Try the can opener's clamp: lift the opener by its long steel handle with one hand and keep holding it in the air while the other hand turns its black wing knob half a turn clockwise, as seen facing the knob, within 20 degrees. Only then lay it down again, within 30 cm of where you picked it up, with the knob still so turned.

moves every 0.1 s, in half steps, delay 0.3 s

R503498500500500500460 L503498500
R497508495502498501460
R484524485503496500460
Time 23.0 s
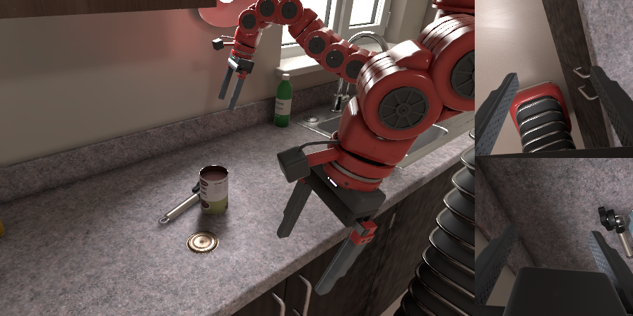C529 R493589495470595493533503406080e557540483 L523582331476597508456482588080e584534316

R466542466507492498471e467524464
R449556445511486496500e443540443
R435560424515482494500e429536429
R431556410517478491500e424518425
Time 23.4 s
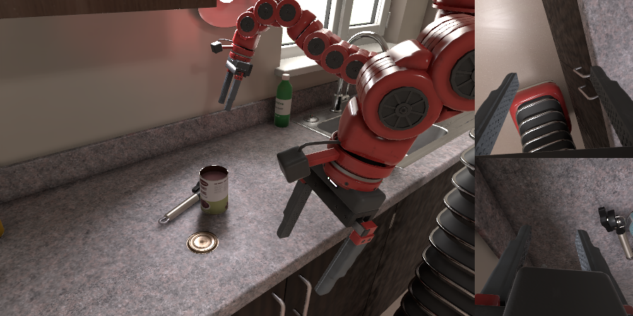C529 R491591493470595493534504406042e556541483 L523583330476597508456482588080e584534316

R431544403520476488500 L504498498
R435534398520474488500
R439526393520472485500 L506496499
R441518390520470485500
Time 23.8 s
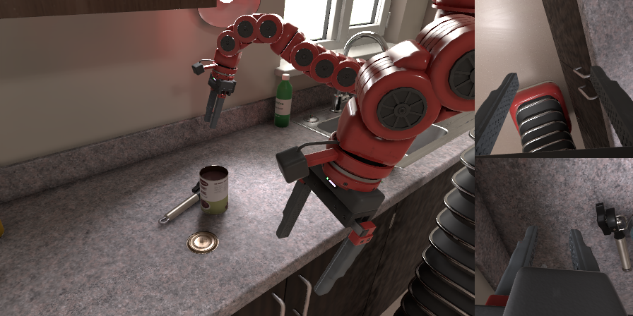C529 R480602481475597498544510411035e546546473 L522583330476597508456482588080e584534316

R443512384519468482500
R450506382519468479500e405470385
R460500379519468479500e407468369
R472498377519468476500e418470362
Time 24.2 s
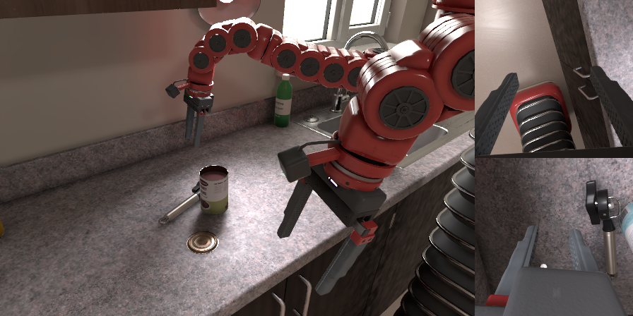C529 R468607463484599506560514421035e531543459 L523582330476597508456482588080e584534316

R493494385516470477500e439474373
R515490403510476480500
R533492435507484485500
R540494462
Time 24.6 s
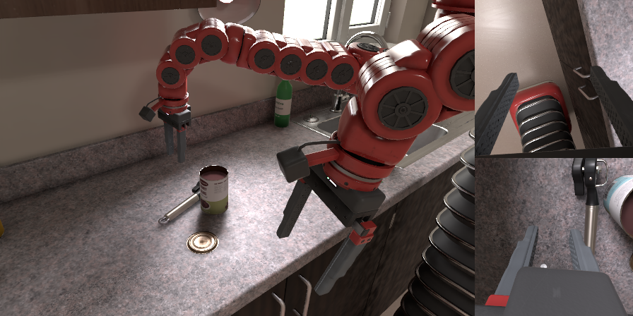C529 R461608442496599514575513435035e516537439 L523583330476597508456482588080e584534316

R535496482501496496500
L503498502
R512498497
L501500498
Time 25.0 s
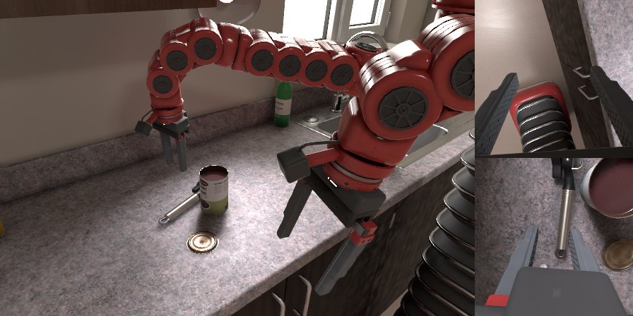C529 R465607431502598518582509443035e513535427 L523582330476597508456482588080e584534317

hold
R504496501
L504496501
hold
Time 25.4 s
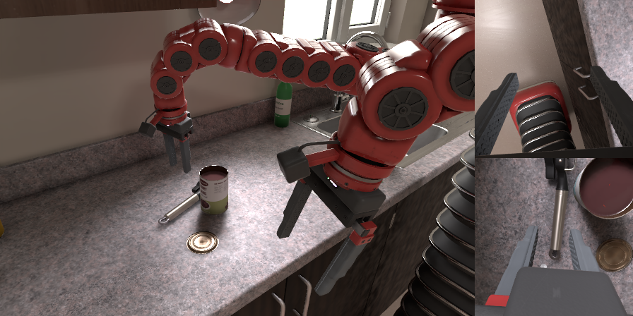C529 R467607430503598518582508444035e514535427 L523583330476597508456482588080e584534317

R506494499
R507494501
hold
hold
R503496500
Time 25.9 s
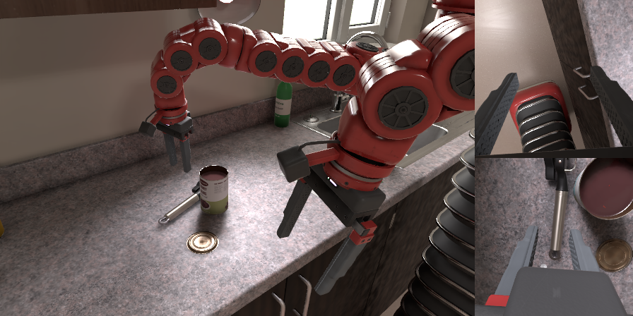C529 R467607430503598518582508444035e514535427 L523582331476597508456482588080e584534317

hold
hold
R504506501501502496500
R506522502503502490500
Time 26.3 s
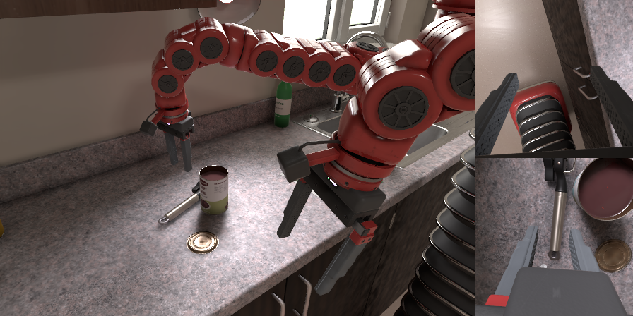C529 R468607431503598518582508444035e514535427 L523582330476597508456482588080e584534317

R508546503505502484500
R510566503504502482500
R510580503503502487500
R511588506
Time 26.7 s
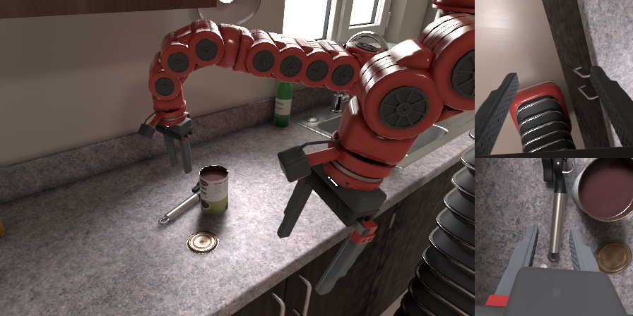C529 R468609431507598518582505443035e513535426 L523582330476597508456482588080e584534316

R508582506
R506578505
R505566504
R506556502
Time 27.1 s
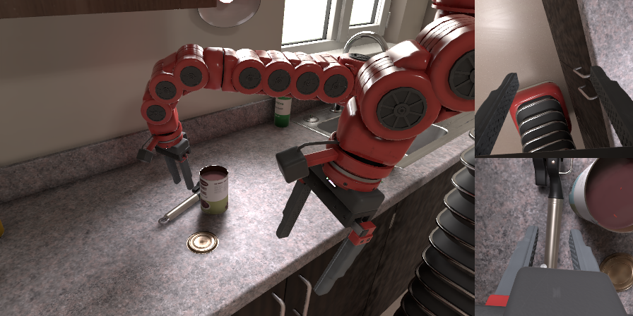C529 R468623432515597519581499442035e507543421 L522583331476597508456482588080e584534317

R504542501
R504530501e499526492
R502514501e497510490
R503504500e495500493
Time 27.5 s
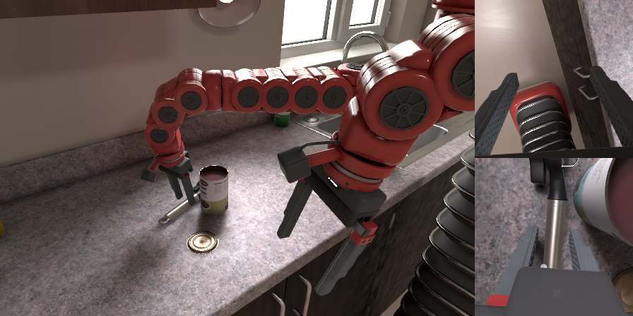C529 R469635432515597520582499442035e507553420 L523582330476597508456482588080e584534316

Re498504496
R507496498500500500466
R506496499
hold
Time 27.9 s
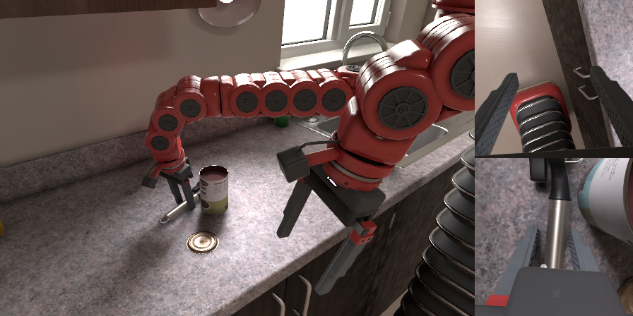C529 R469638433514597520581500442035e506555420 L523582330476597508456482588080e584534317

hold
hold
hold
hold
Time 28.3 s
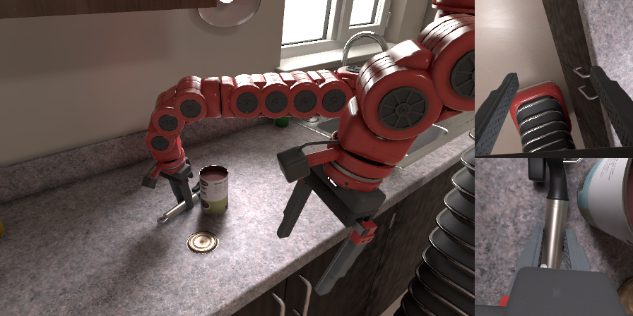C529 R469638433514597520581500442022e507556420 L523582330476597508456482588080e584534317

hold
hold
hold
hold
R508498499
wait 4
R497488500500494503500 L503484500503492502464
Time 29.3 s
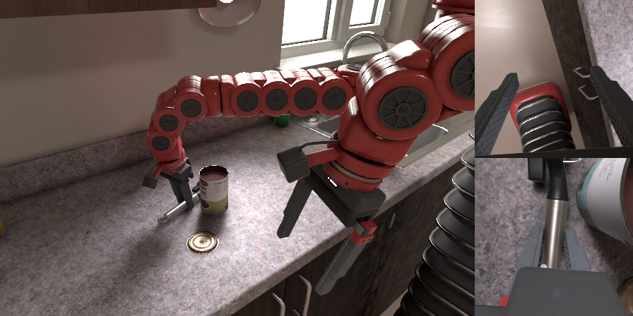C529 R469638433514597520582500442022e507555420 L523582330476597508456482588080e584534317

R492476504501488506500 L502470501506484502500
R485464503500478510500 L498456503512472504500
R486456502498472509500e509450512 L495450503515464504500
R485452493494464508500e518480519 L492452507518458506500
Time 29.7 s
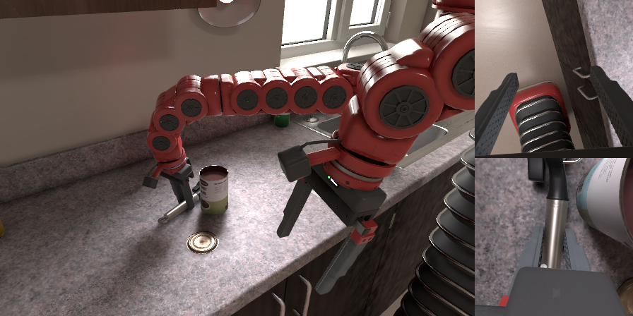C529 R469638433513597520582500443022e507554420 L523582330476597508454481587075e584534316

R487452487492458504500 L491458505519456505500
R490458480490454503500e526514525 L488466509521456506500e495494491
R494460475490452503500e524508521 L487468507522458504500e498496493
R496466469488454503500e519510518 L485474506522458504500e498500496
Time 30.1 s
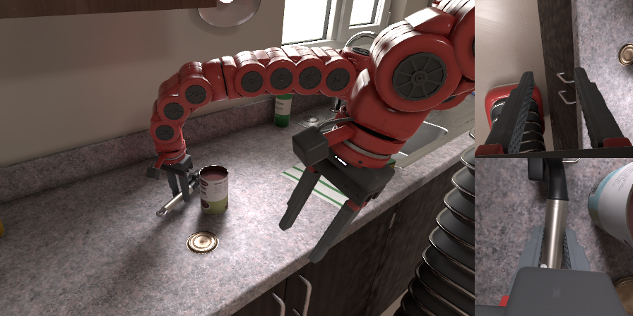C529 R466632433506598521590504456022e508545422 L521575331472595510440474576044e584530315

R499468472489454501500 L487480507522458504500e497506498
R501468470487454500500 L487482507522458504500e501496488
R502472468490454500500 L485486509523458503500e505494491
R503472467489454501500 L485486506524458501500
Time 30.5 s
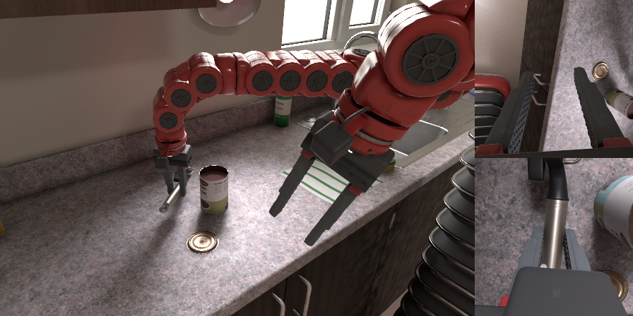C529 R464625428498599515599504485022e513546426 L518569332466593514423463552044e584529314

R504472465489454501500 L487488507524458501500
R505474468489454501500 L484486508526460503500
R507476465489454501500 L483490509526460503500
R507476465490454503500 L484492508526460503500
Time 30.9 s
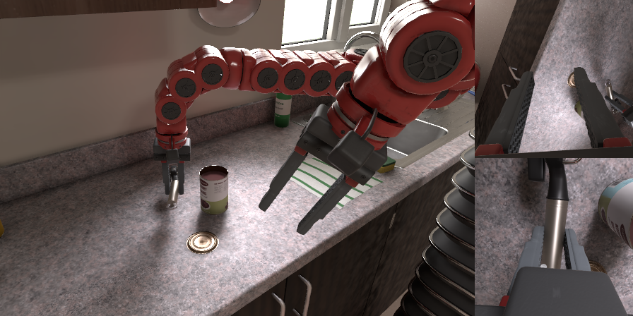C529 R463621423495600507599504512022e515545428 L515567334461590518413457525044e585529313

R506474464489454504500e506490505 L483492509527460501500
R507474465489454504500 L484492510527460501500
R508476463489454504500 L483492509528462499500
R510476462488454506500 L483494509528462499500
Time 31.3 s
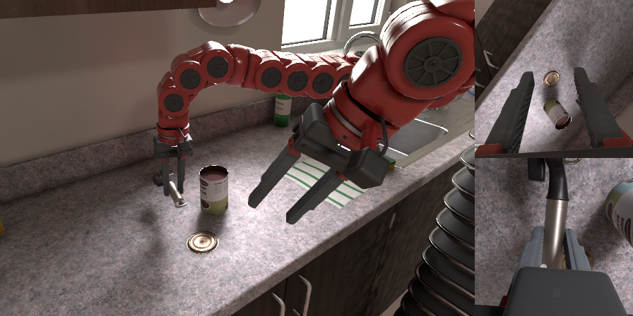C529 R464618418493600500593506535022e517545429 L512566335456587521411455501044e584531313

R508478463488454506500 L484496508528462499500
R510478462488454506500 L484496510528462499500
R511478463487454507500 L484496510530464498500
R512480461487456507500e502488507 L483498509531464499500
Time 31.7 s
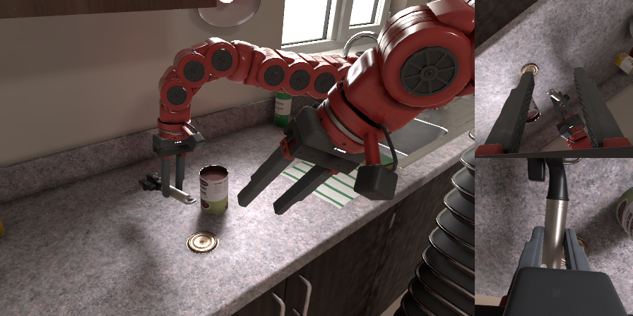C529 R464614411492599491580512559022e518544430 L509565337451584524414457473044e583535314

R512482461485456509500 L483500509532464498500
R511480463487456510500 L481500511532464498500e489530514
R514478460486456512500 L481498511532464498500
R512478461486456512500e500510503 L480500510532466498500
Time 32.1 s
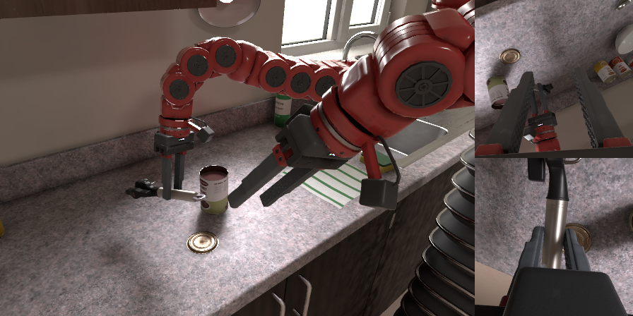C529 R466611404492598480558521579022e519546431 L505565339445579528424467445044e582538316

R514480460486456512500e500500503 L480498510532466498500
R512478461486456512500 L480500510534466496500
R514478463485458513500e498502506 L483500509534466496500
R516478464483458515500 L481502511535468494500
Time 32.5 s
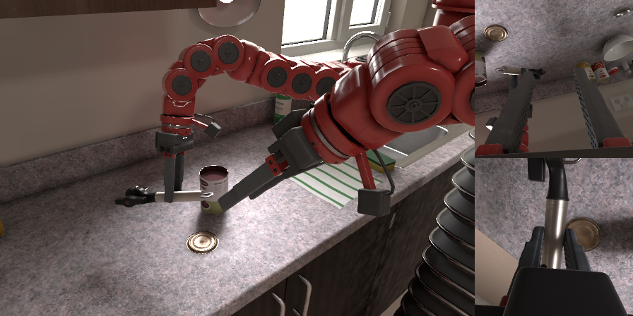C529 R467608398493595470534531589022e520546433 L501565341441575531437481425044e581543318

R514478463484458518500e502504507 L481504511535468494500
R517480462484458518500e501510506 L480506512535468494500
R515480461482458516500e496502505 L480504512537468496500
R517480462482460516500e495508506 L480504512537470496500
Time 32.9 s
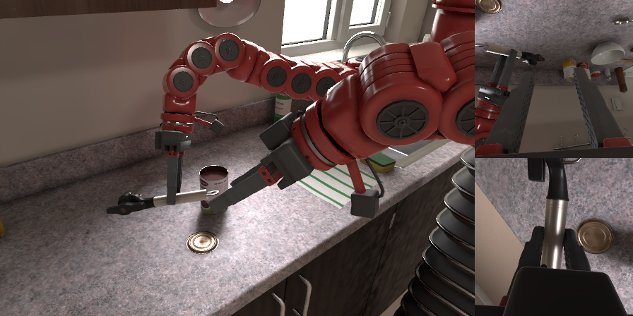C529 R469605391494591460508541591022e520547434 L497565342437570533453500412044e580547320

R516478464481460518500e495512506 L480502510538470494500
R520478462480462520500e500524503 L480504510538472494500
R520480465478462521500e501520508 L479504511538472494500
R520478465477464520500e498518509 L477506513538472494500
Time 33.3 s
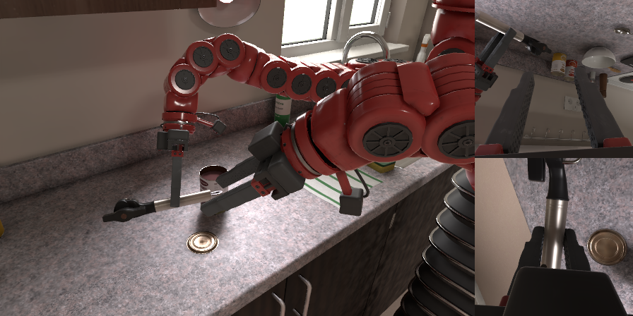C529 R471602385497586450481549585022e521548435 L493567344433565536470521407044e579551322

R520480468477464520500e497520508 L479508514539474492500
R522478469476464521500e497518510 L479508514539474492500
R522478469474466520500e498520509 L476508511541474494500
R525478471471468521500e499516517 L475508513539474492500
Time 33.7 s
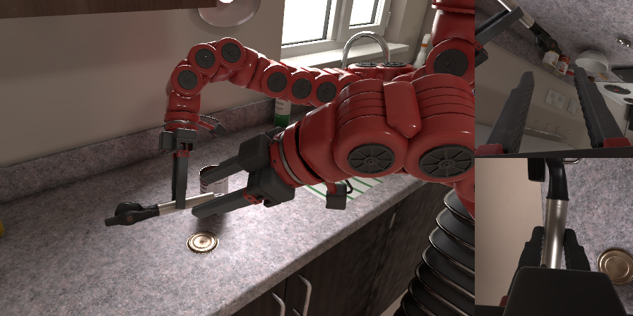C529 R474599379500579439457555572022e521551436 L488568346429560538487542410044e578555323

R525476474470470519500e500520516 L475510513539476492500
R525478481472474516500e498520516 L477506513535478494500
R523480487475480513500e499516517 L480508512529482495500
R519484495479486507500e498512516 L480508512521488496500
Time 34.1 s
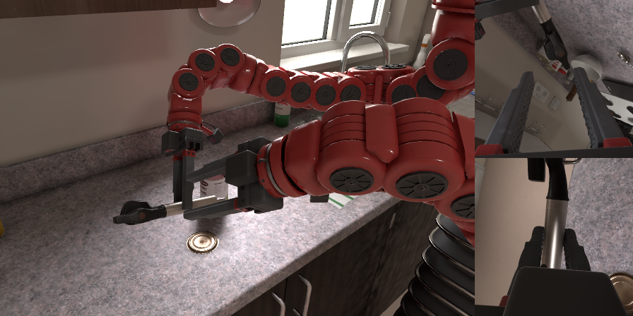C529 R477596373504569428438558552022e522554438 L484570349426554541503563422044e577558323

R517488498483492505500e499508517 L480510512
L488508509506498499500
R508494499494498501500
L503498500
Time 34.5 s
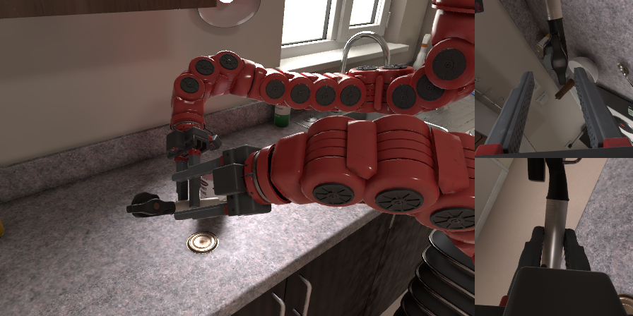C529 R480593371509558419428560535022e522557441 L479572351424550542512574434044e576561324

hold
hold
hold
hold
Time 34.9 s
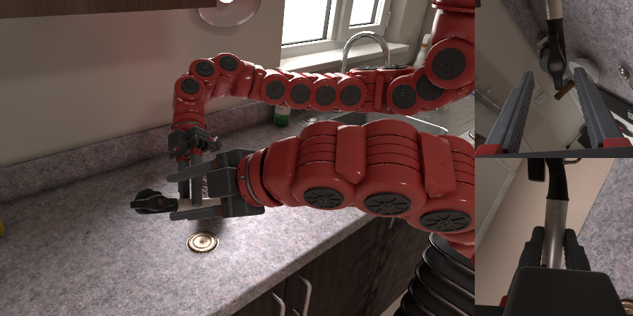C529 R481593371510556417427561532022e522558442 L478573352424549542513575436044e575561324

R503498500 L507496501
L507494501
L507494501
R503496500
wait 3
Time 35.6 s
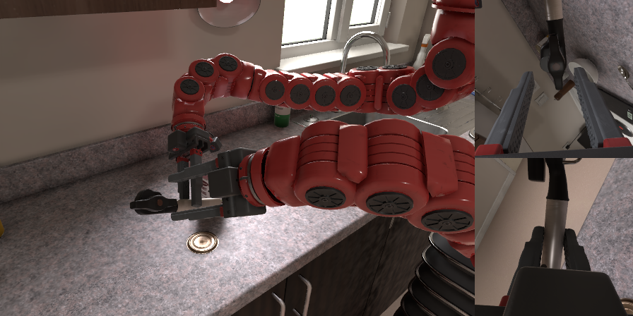C529 R481593371510556417428561532022e522558442 L478573352424549542513575436044e575561324

L488510509500500497500
L472522516501500496500
L461530520
L462528516
L472522513
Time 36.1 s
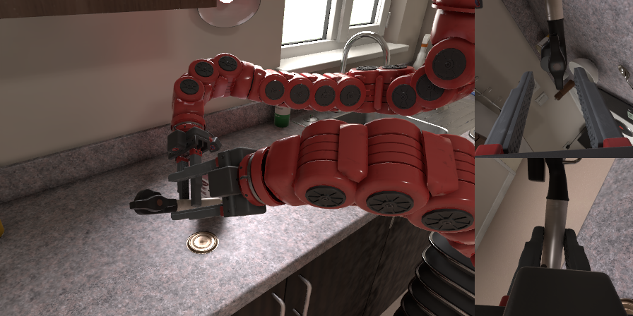C529 R481593371510556417427561532022e522558442 L478573352424549542513575436044e575560324

L481514508500498500500
L492506507
hold
hold
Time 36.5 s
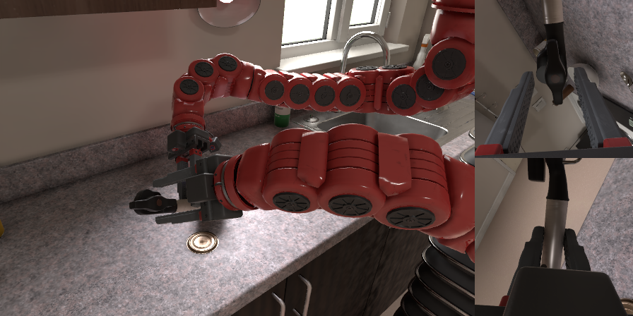C529 R481593371510556417428561532022e522558442 L471578355425551543514575436044e571556323

L504498498500500500460
L504498498500500500460
L506498499500500500460
L504498501500500500463
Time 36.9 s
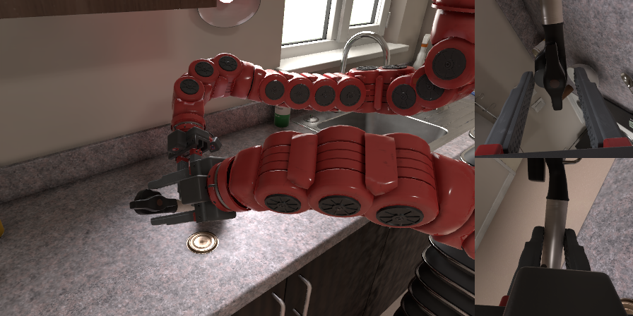C529 R481593371510556417427561532022e522558442 L469579356425551542515575436044e570555323

hold
hold
hold
hold
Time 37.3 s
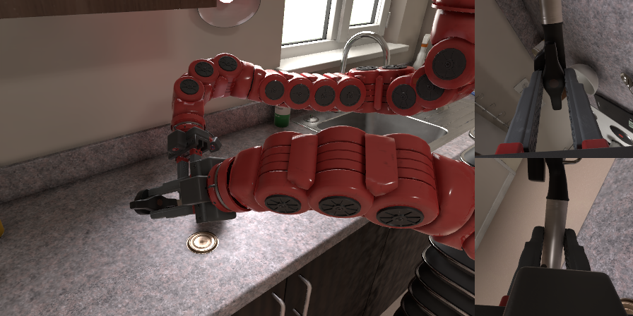C529 R481593371510556417428561532022e522558442 L469579356425551542515575436023e570555323

L504498501481512511500
L504496501459526523500
L504498501431546540500
L504496501410560549500
L504496501400568556500
L504496501395572560500
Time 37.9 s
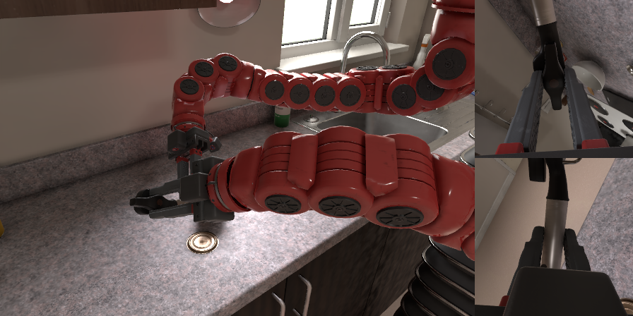C529 R481593371510556417427561532022e522558442 L469579356425551542503567425022e570556323

L504496501395572560500
L504496501393572558500
L504496501393572558500
L506496502393572558500
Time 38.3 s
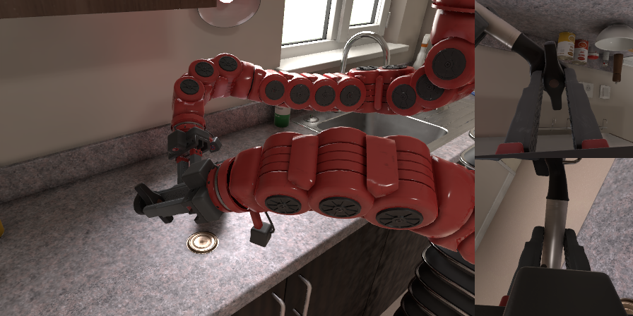C529 R481593371510556417428561533022e522558442 L469580356425551542456510411022e569557324

L506498502395572560500
L506498502395574560500
L506498502393574558500
L504498501394572557500
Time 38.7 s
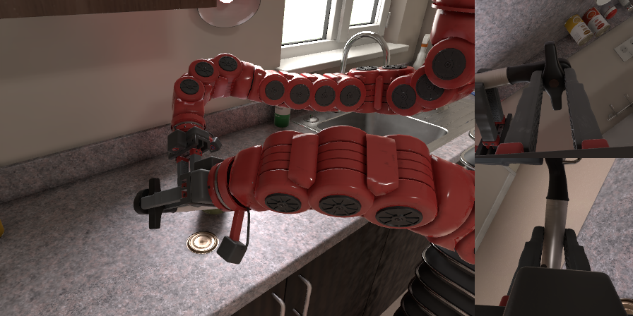C529 R481593371510555417428561532022e522558442 L469579356425551542434443450022e569557325

L504498501404566551500
L506500499416558546500
L506500499437544535500
L506498499455532525500
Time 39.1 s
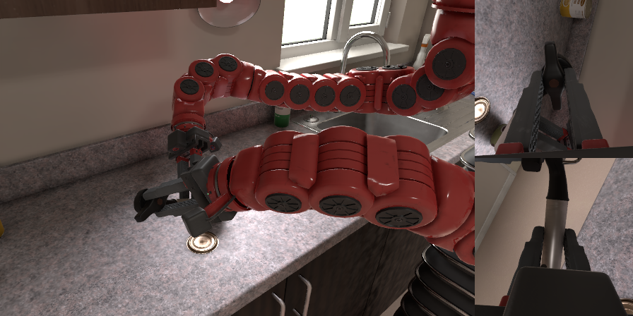C529 R481593371510555417428561532022e522558442 L469579356425551542450414514022e569558325

L506498502475518513500
hold
L506498502496502502500
hold
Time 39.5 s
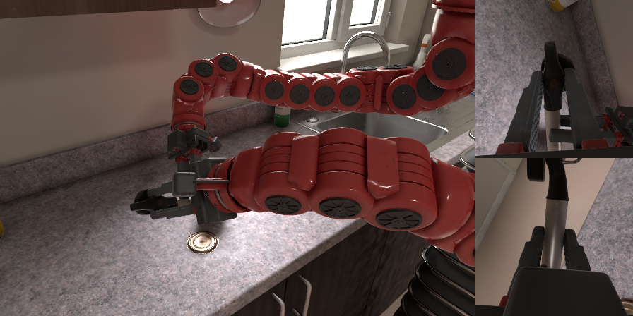C529 R481593371510556417428561532022e522558442 L469579356425551542481422559022e569558325

hold
hold
L504498501501500498527
hold
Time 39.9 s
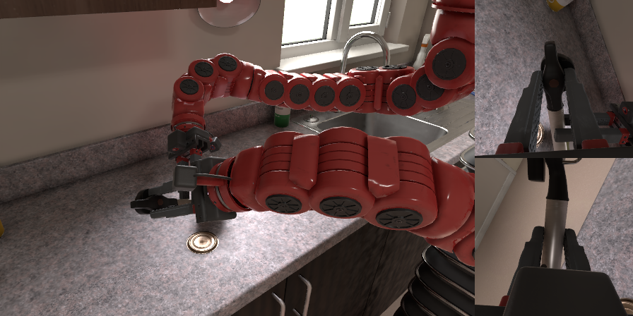C529 R481593371510555417427561532022e522558442 L469579356425550542486425564022e569558325

hold
hold
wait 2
L507496498
L519488492
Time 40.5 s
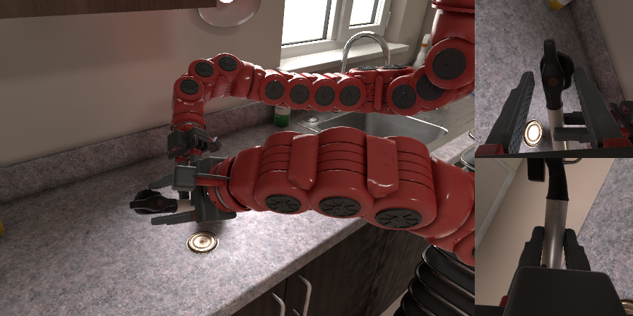C529 R481593371510556417427561532022e522558442 L469579356425551542485425564049e569558325

R503498500 L534476483
R493508505503496502500 L553460471
R481520511508492506500 L568452465
R470532525514488514500e459468488 L570450463
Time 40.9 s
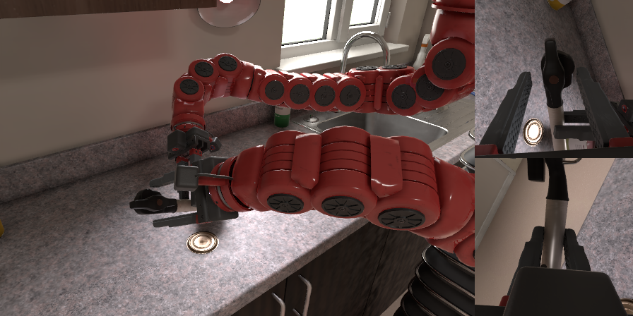C529 R481593371510556417428561532022e522558442 L470579355425551542485425564049e569558325

R466540534522484520500e461450488 L562460467500500500500
R467540545527482527500e465446483 L547466476e512500491
R473542547532480528500 L535478484e511498489
R475536549532480528500 L520482490
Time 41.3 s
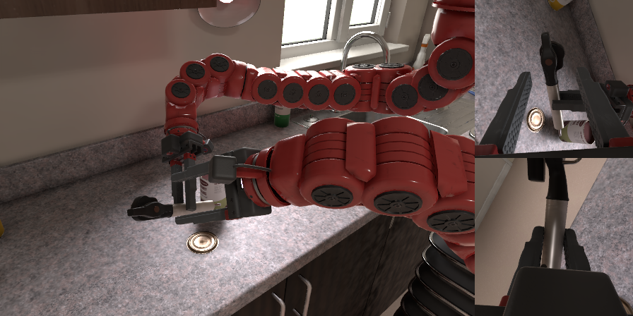C529 R477597374512560421424556531022e518557441 L481571349425550542485425564049e575563325

R479540547531478525500 L512490494
R480540548530478523500
R480540551531478522500
R481542554533478523500
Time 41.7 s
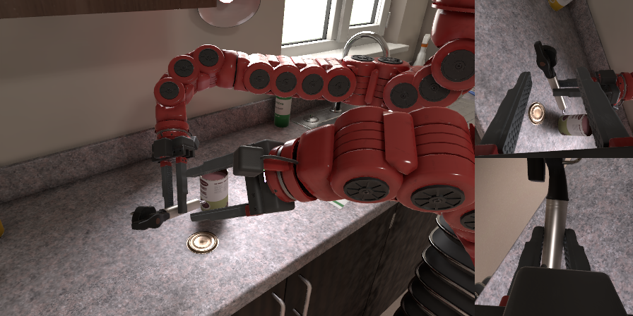C529 R472605382510575434413538530022e514549439 L486568347425551542485425564049e577563325

R482542555533478523500
R482544555532476520500
R481548559532478520500
R478558567531480519500
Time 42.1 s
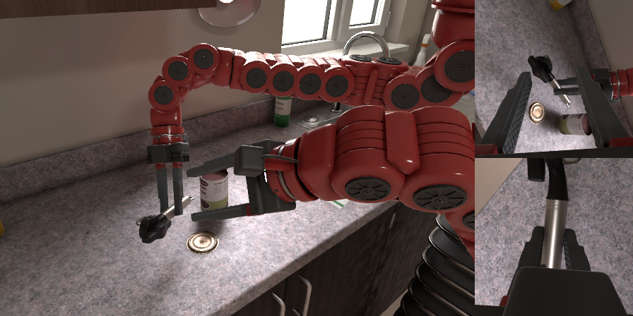C529 R468613390507587450405521523022e512547435 L486568346425551542485425564049e577562324

R476566573528482519500
R478568570519488515500
R483566558513494510500
R491558541
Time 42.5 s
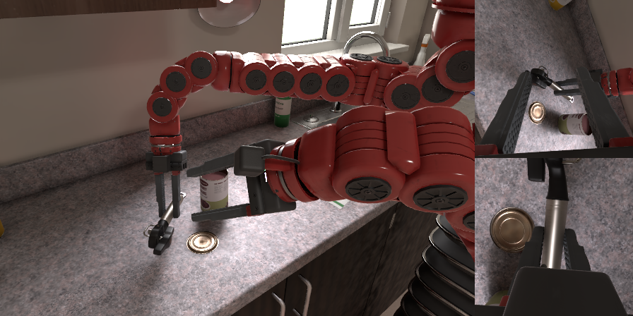C529 R465621399503594466401509514022e511547431 L486568346425551542485425564049e577562324

R496546525505500504500
R500532513
R502518504502500504529
hold
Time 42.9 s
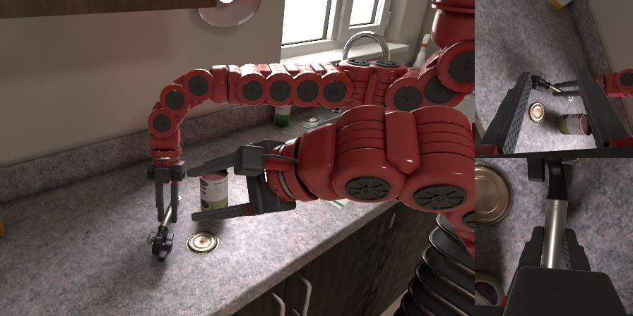C529 R461634410499597475400501509022e510553432 L486568346425551542485425564049e577562324

R504500501
hold
hold
hold
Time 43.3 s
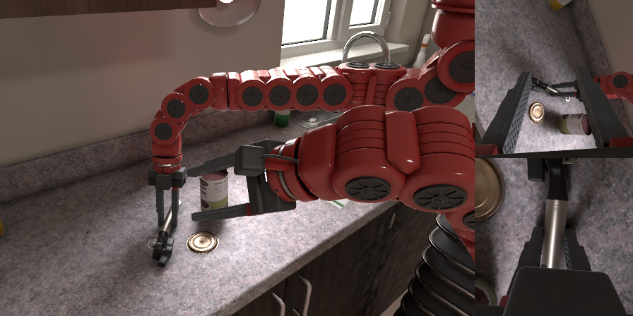C529 R460638411497597477400499509030e510557432 L486568346425551542485425564049e577562324

hold
R506496499
hold
hold
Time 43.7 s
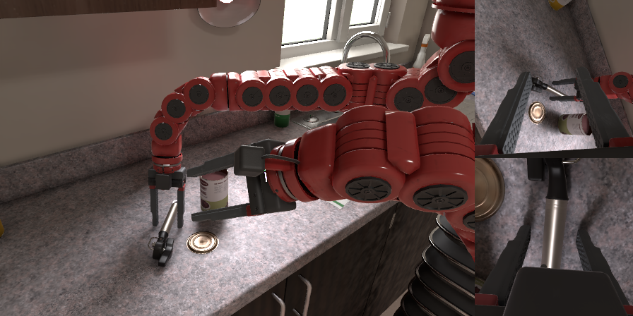C529 R460638412497597476400500509051e510557432 L486568346425551542485425564049e577562324

hold
R501474498498500499500
R496452499
R482422501498502503500
R468410505499502507500
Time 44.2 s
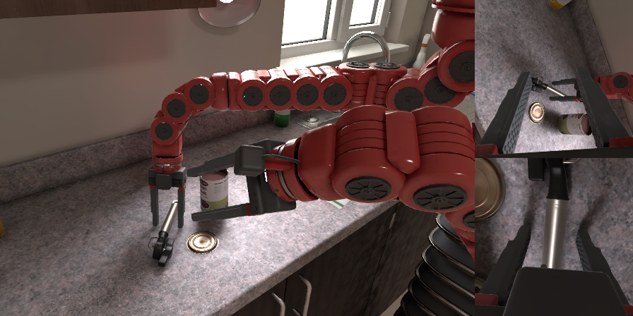C529 R460638412497597476400500509051e510557432 L486568346425551542485425564049e577562324

R462412506500500513500
R463428504500500513500
R469450504499500514500
R475462503500500513500
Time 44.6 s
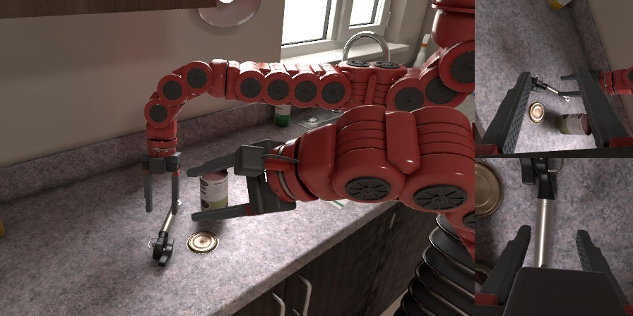C529 R456626412495597476401498510051e509552432 L486568346425551542485425564049e577562324

R486478502500500510500
hold
hold
hold
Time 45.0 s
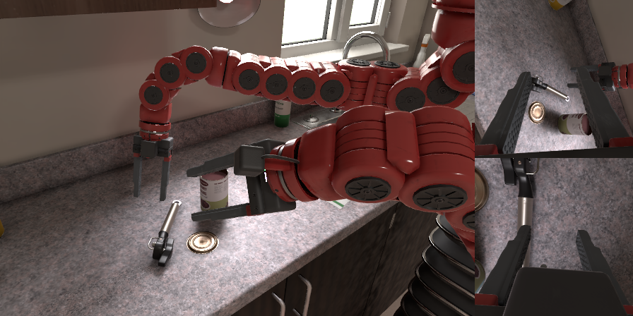C529 R450617413488596476401490510051e509548432 L486568346425551542485425564049e577562324

hold
hold
R504496501
hold
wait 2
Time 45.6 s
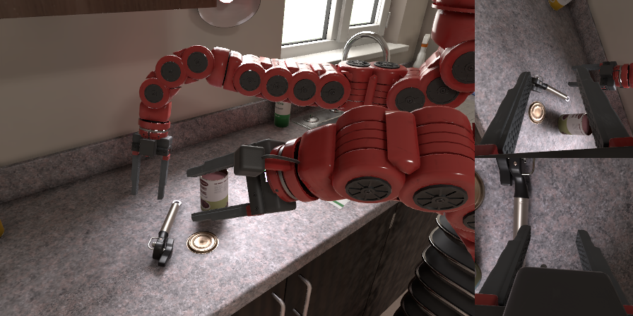C529 R449617413486596475401489510051e509548432 L486568346425551542485425564049e577562324

hold
hold
hold
hold
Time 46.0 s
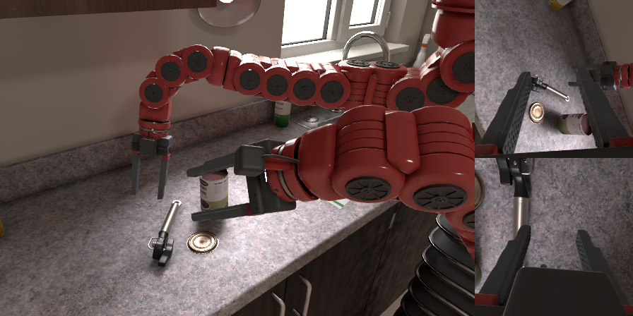C529 R449617413486596475401489510051e509548432 L486568346425551542485425564049e577562324

hold
hold
hold
hold
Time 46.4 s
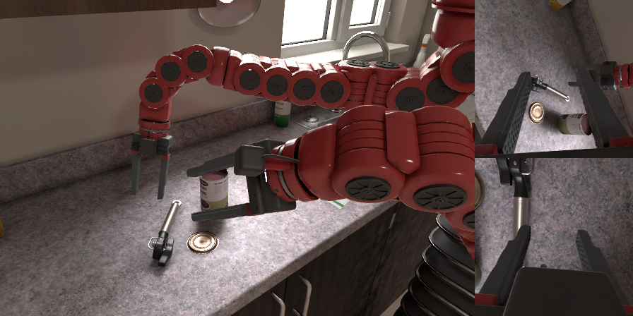C529 R449617413486596475401489510051e509548432 L486568346425551542485425564049e577562324

hold
hold
hold
hold
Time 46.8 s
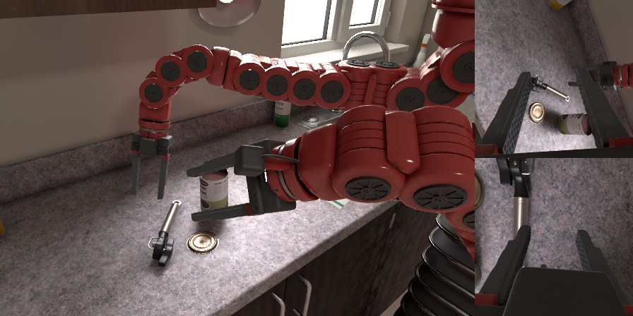C529 R449617413486596475401489510051e509548432 L486568346425551542485425564049e577562324

done
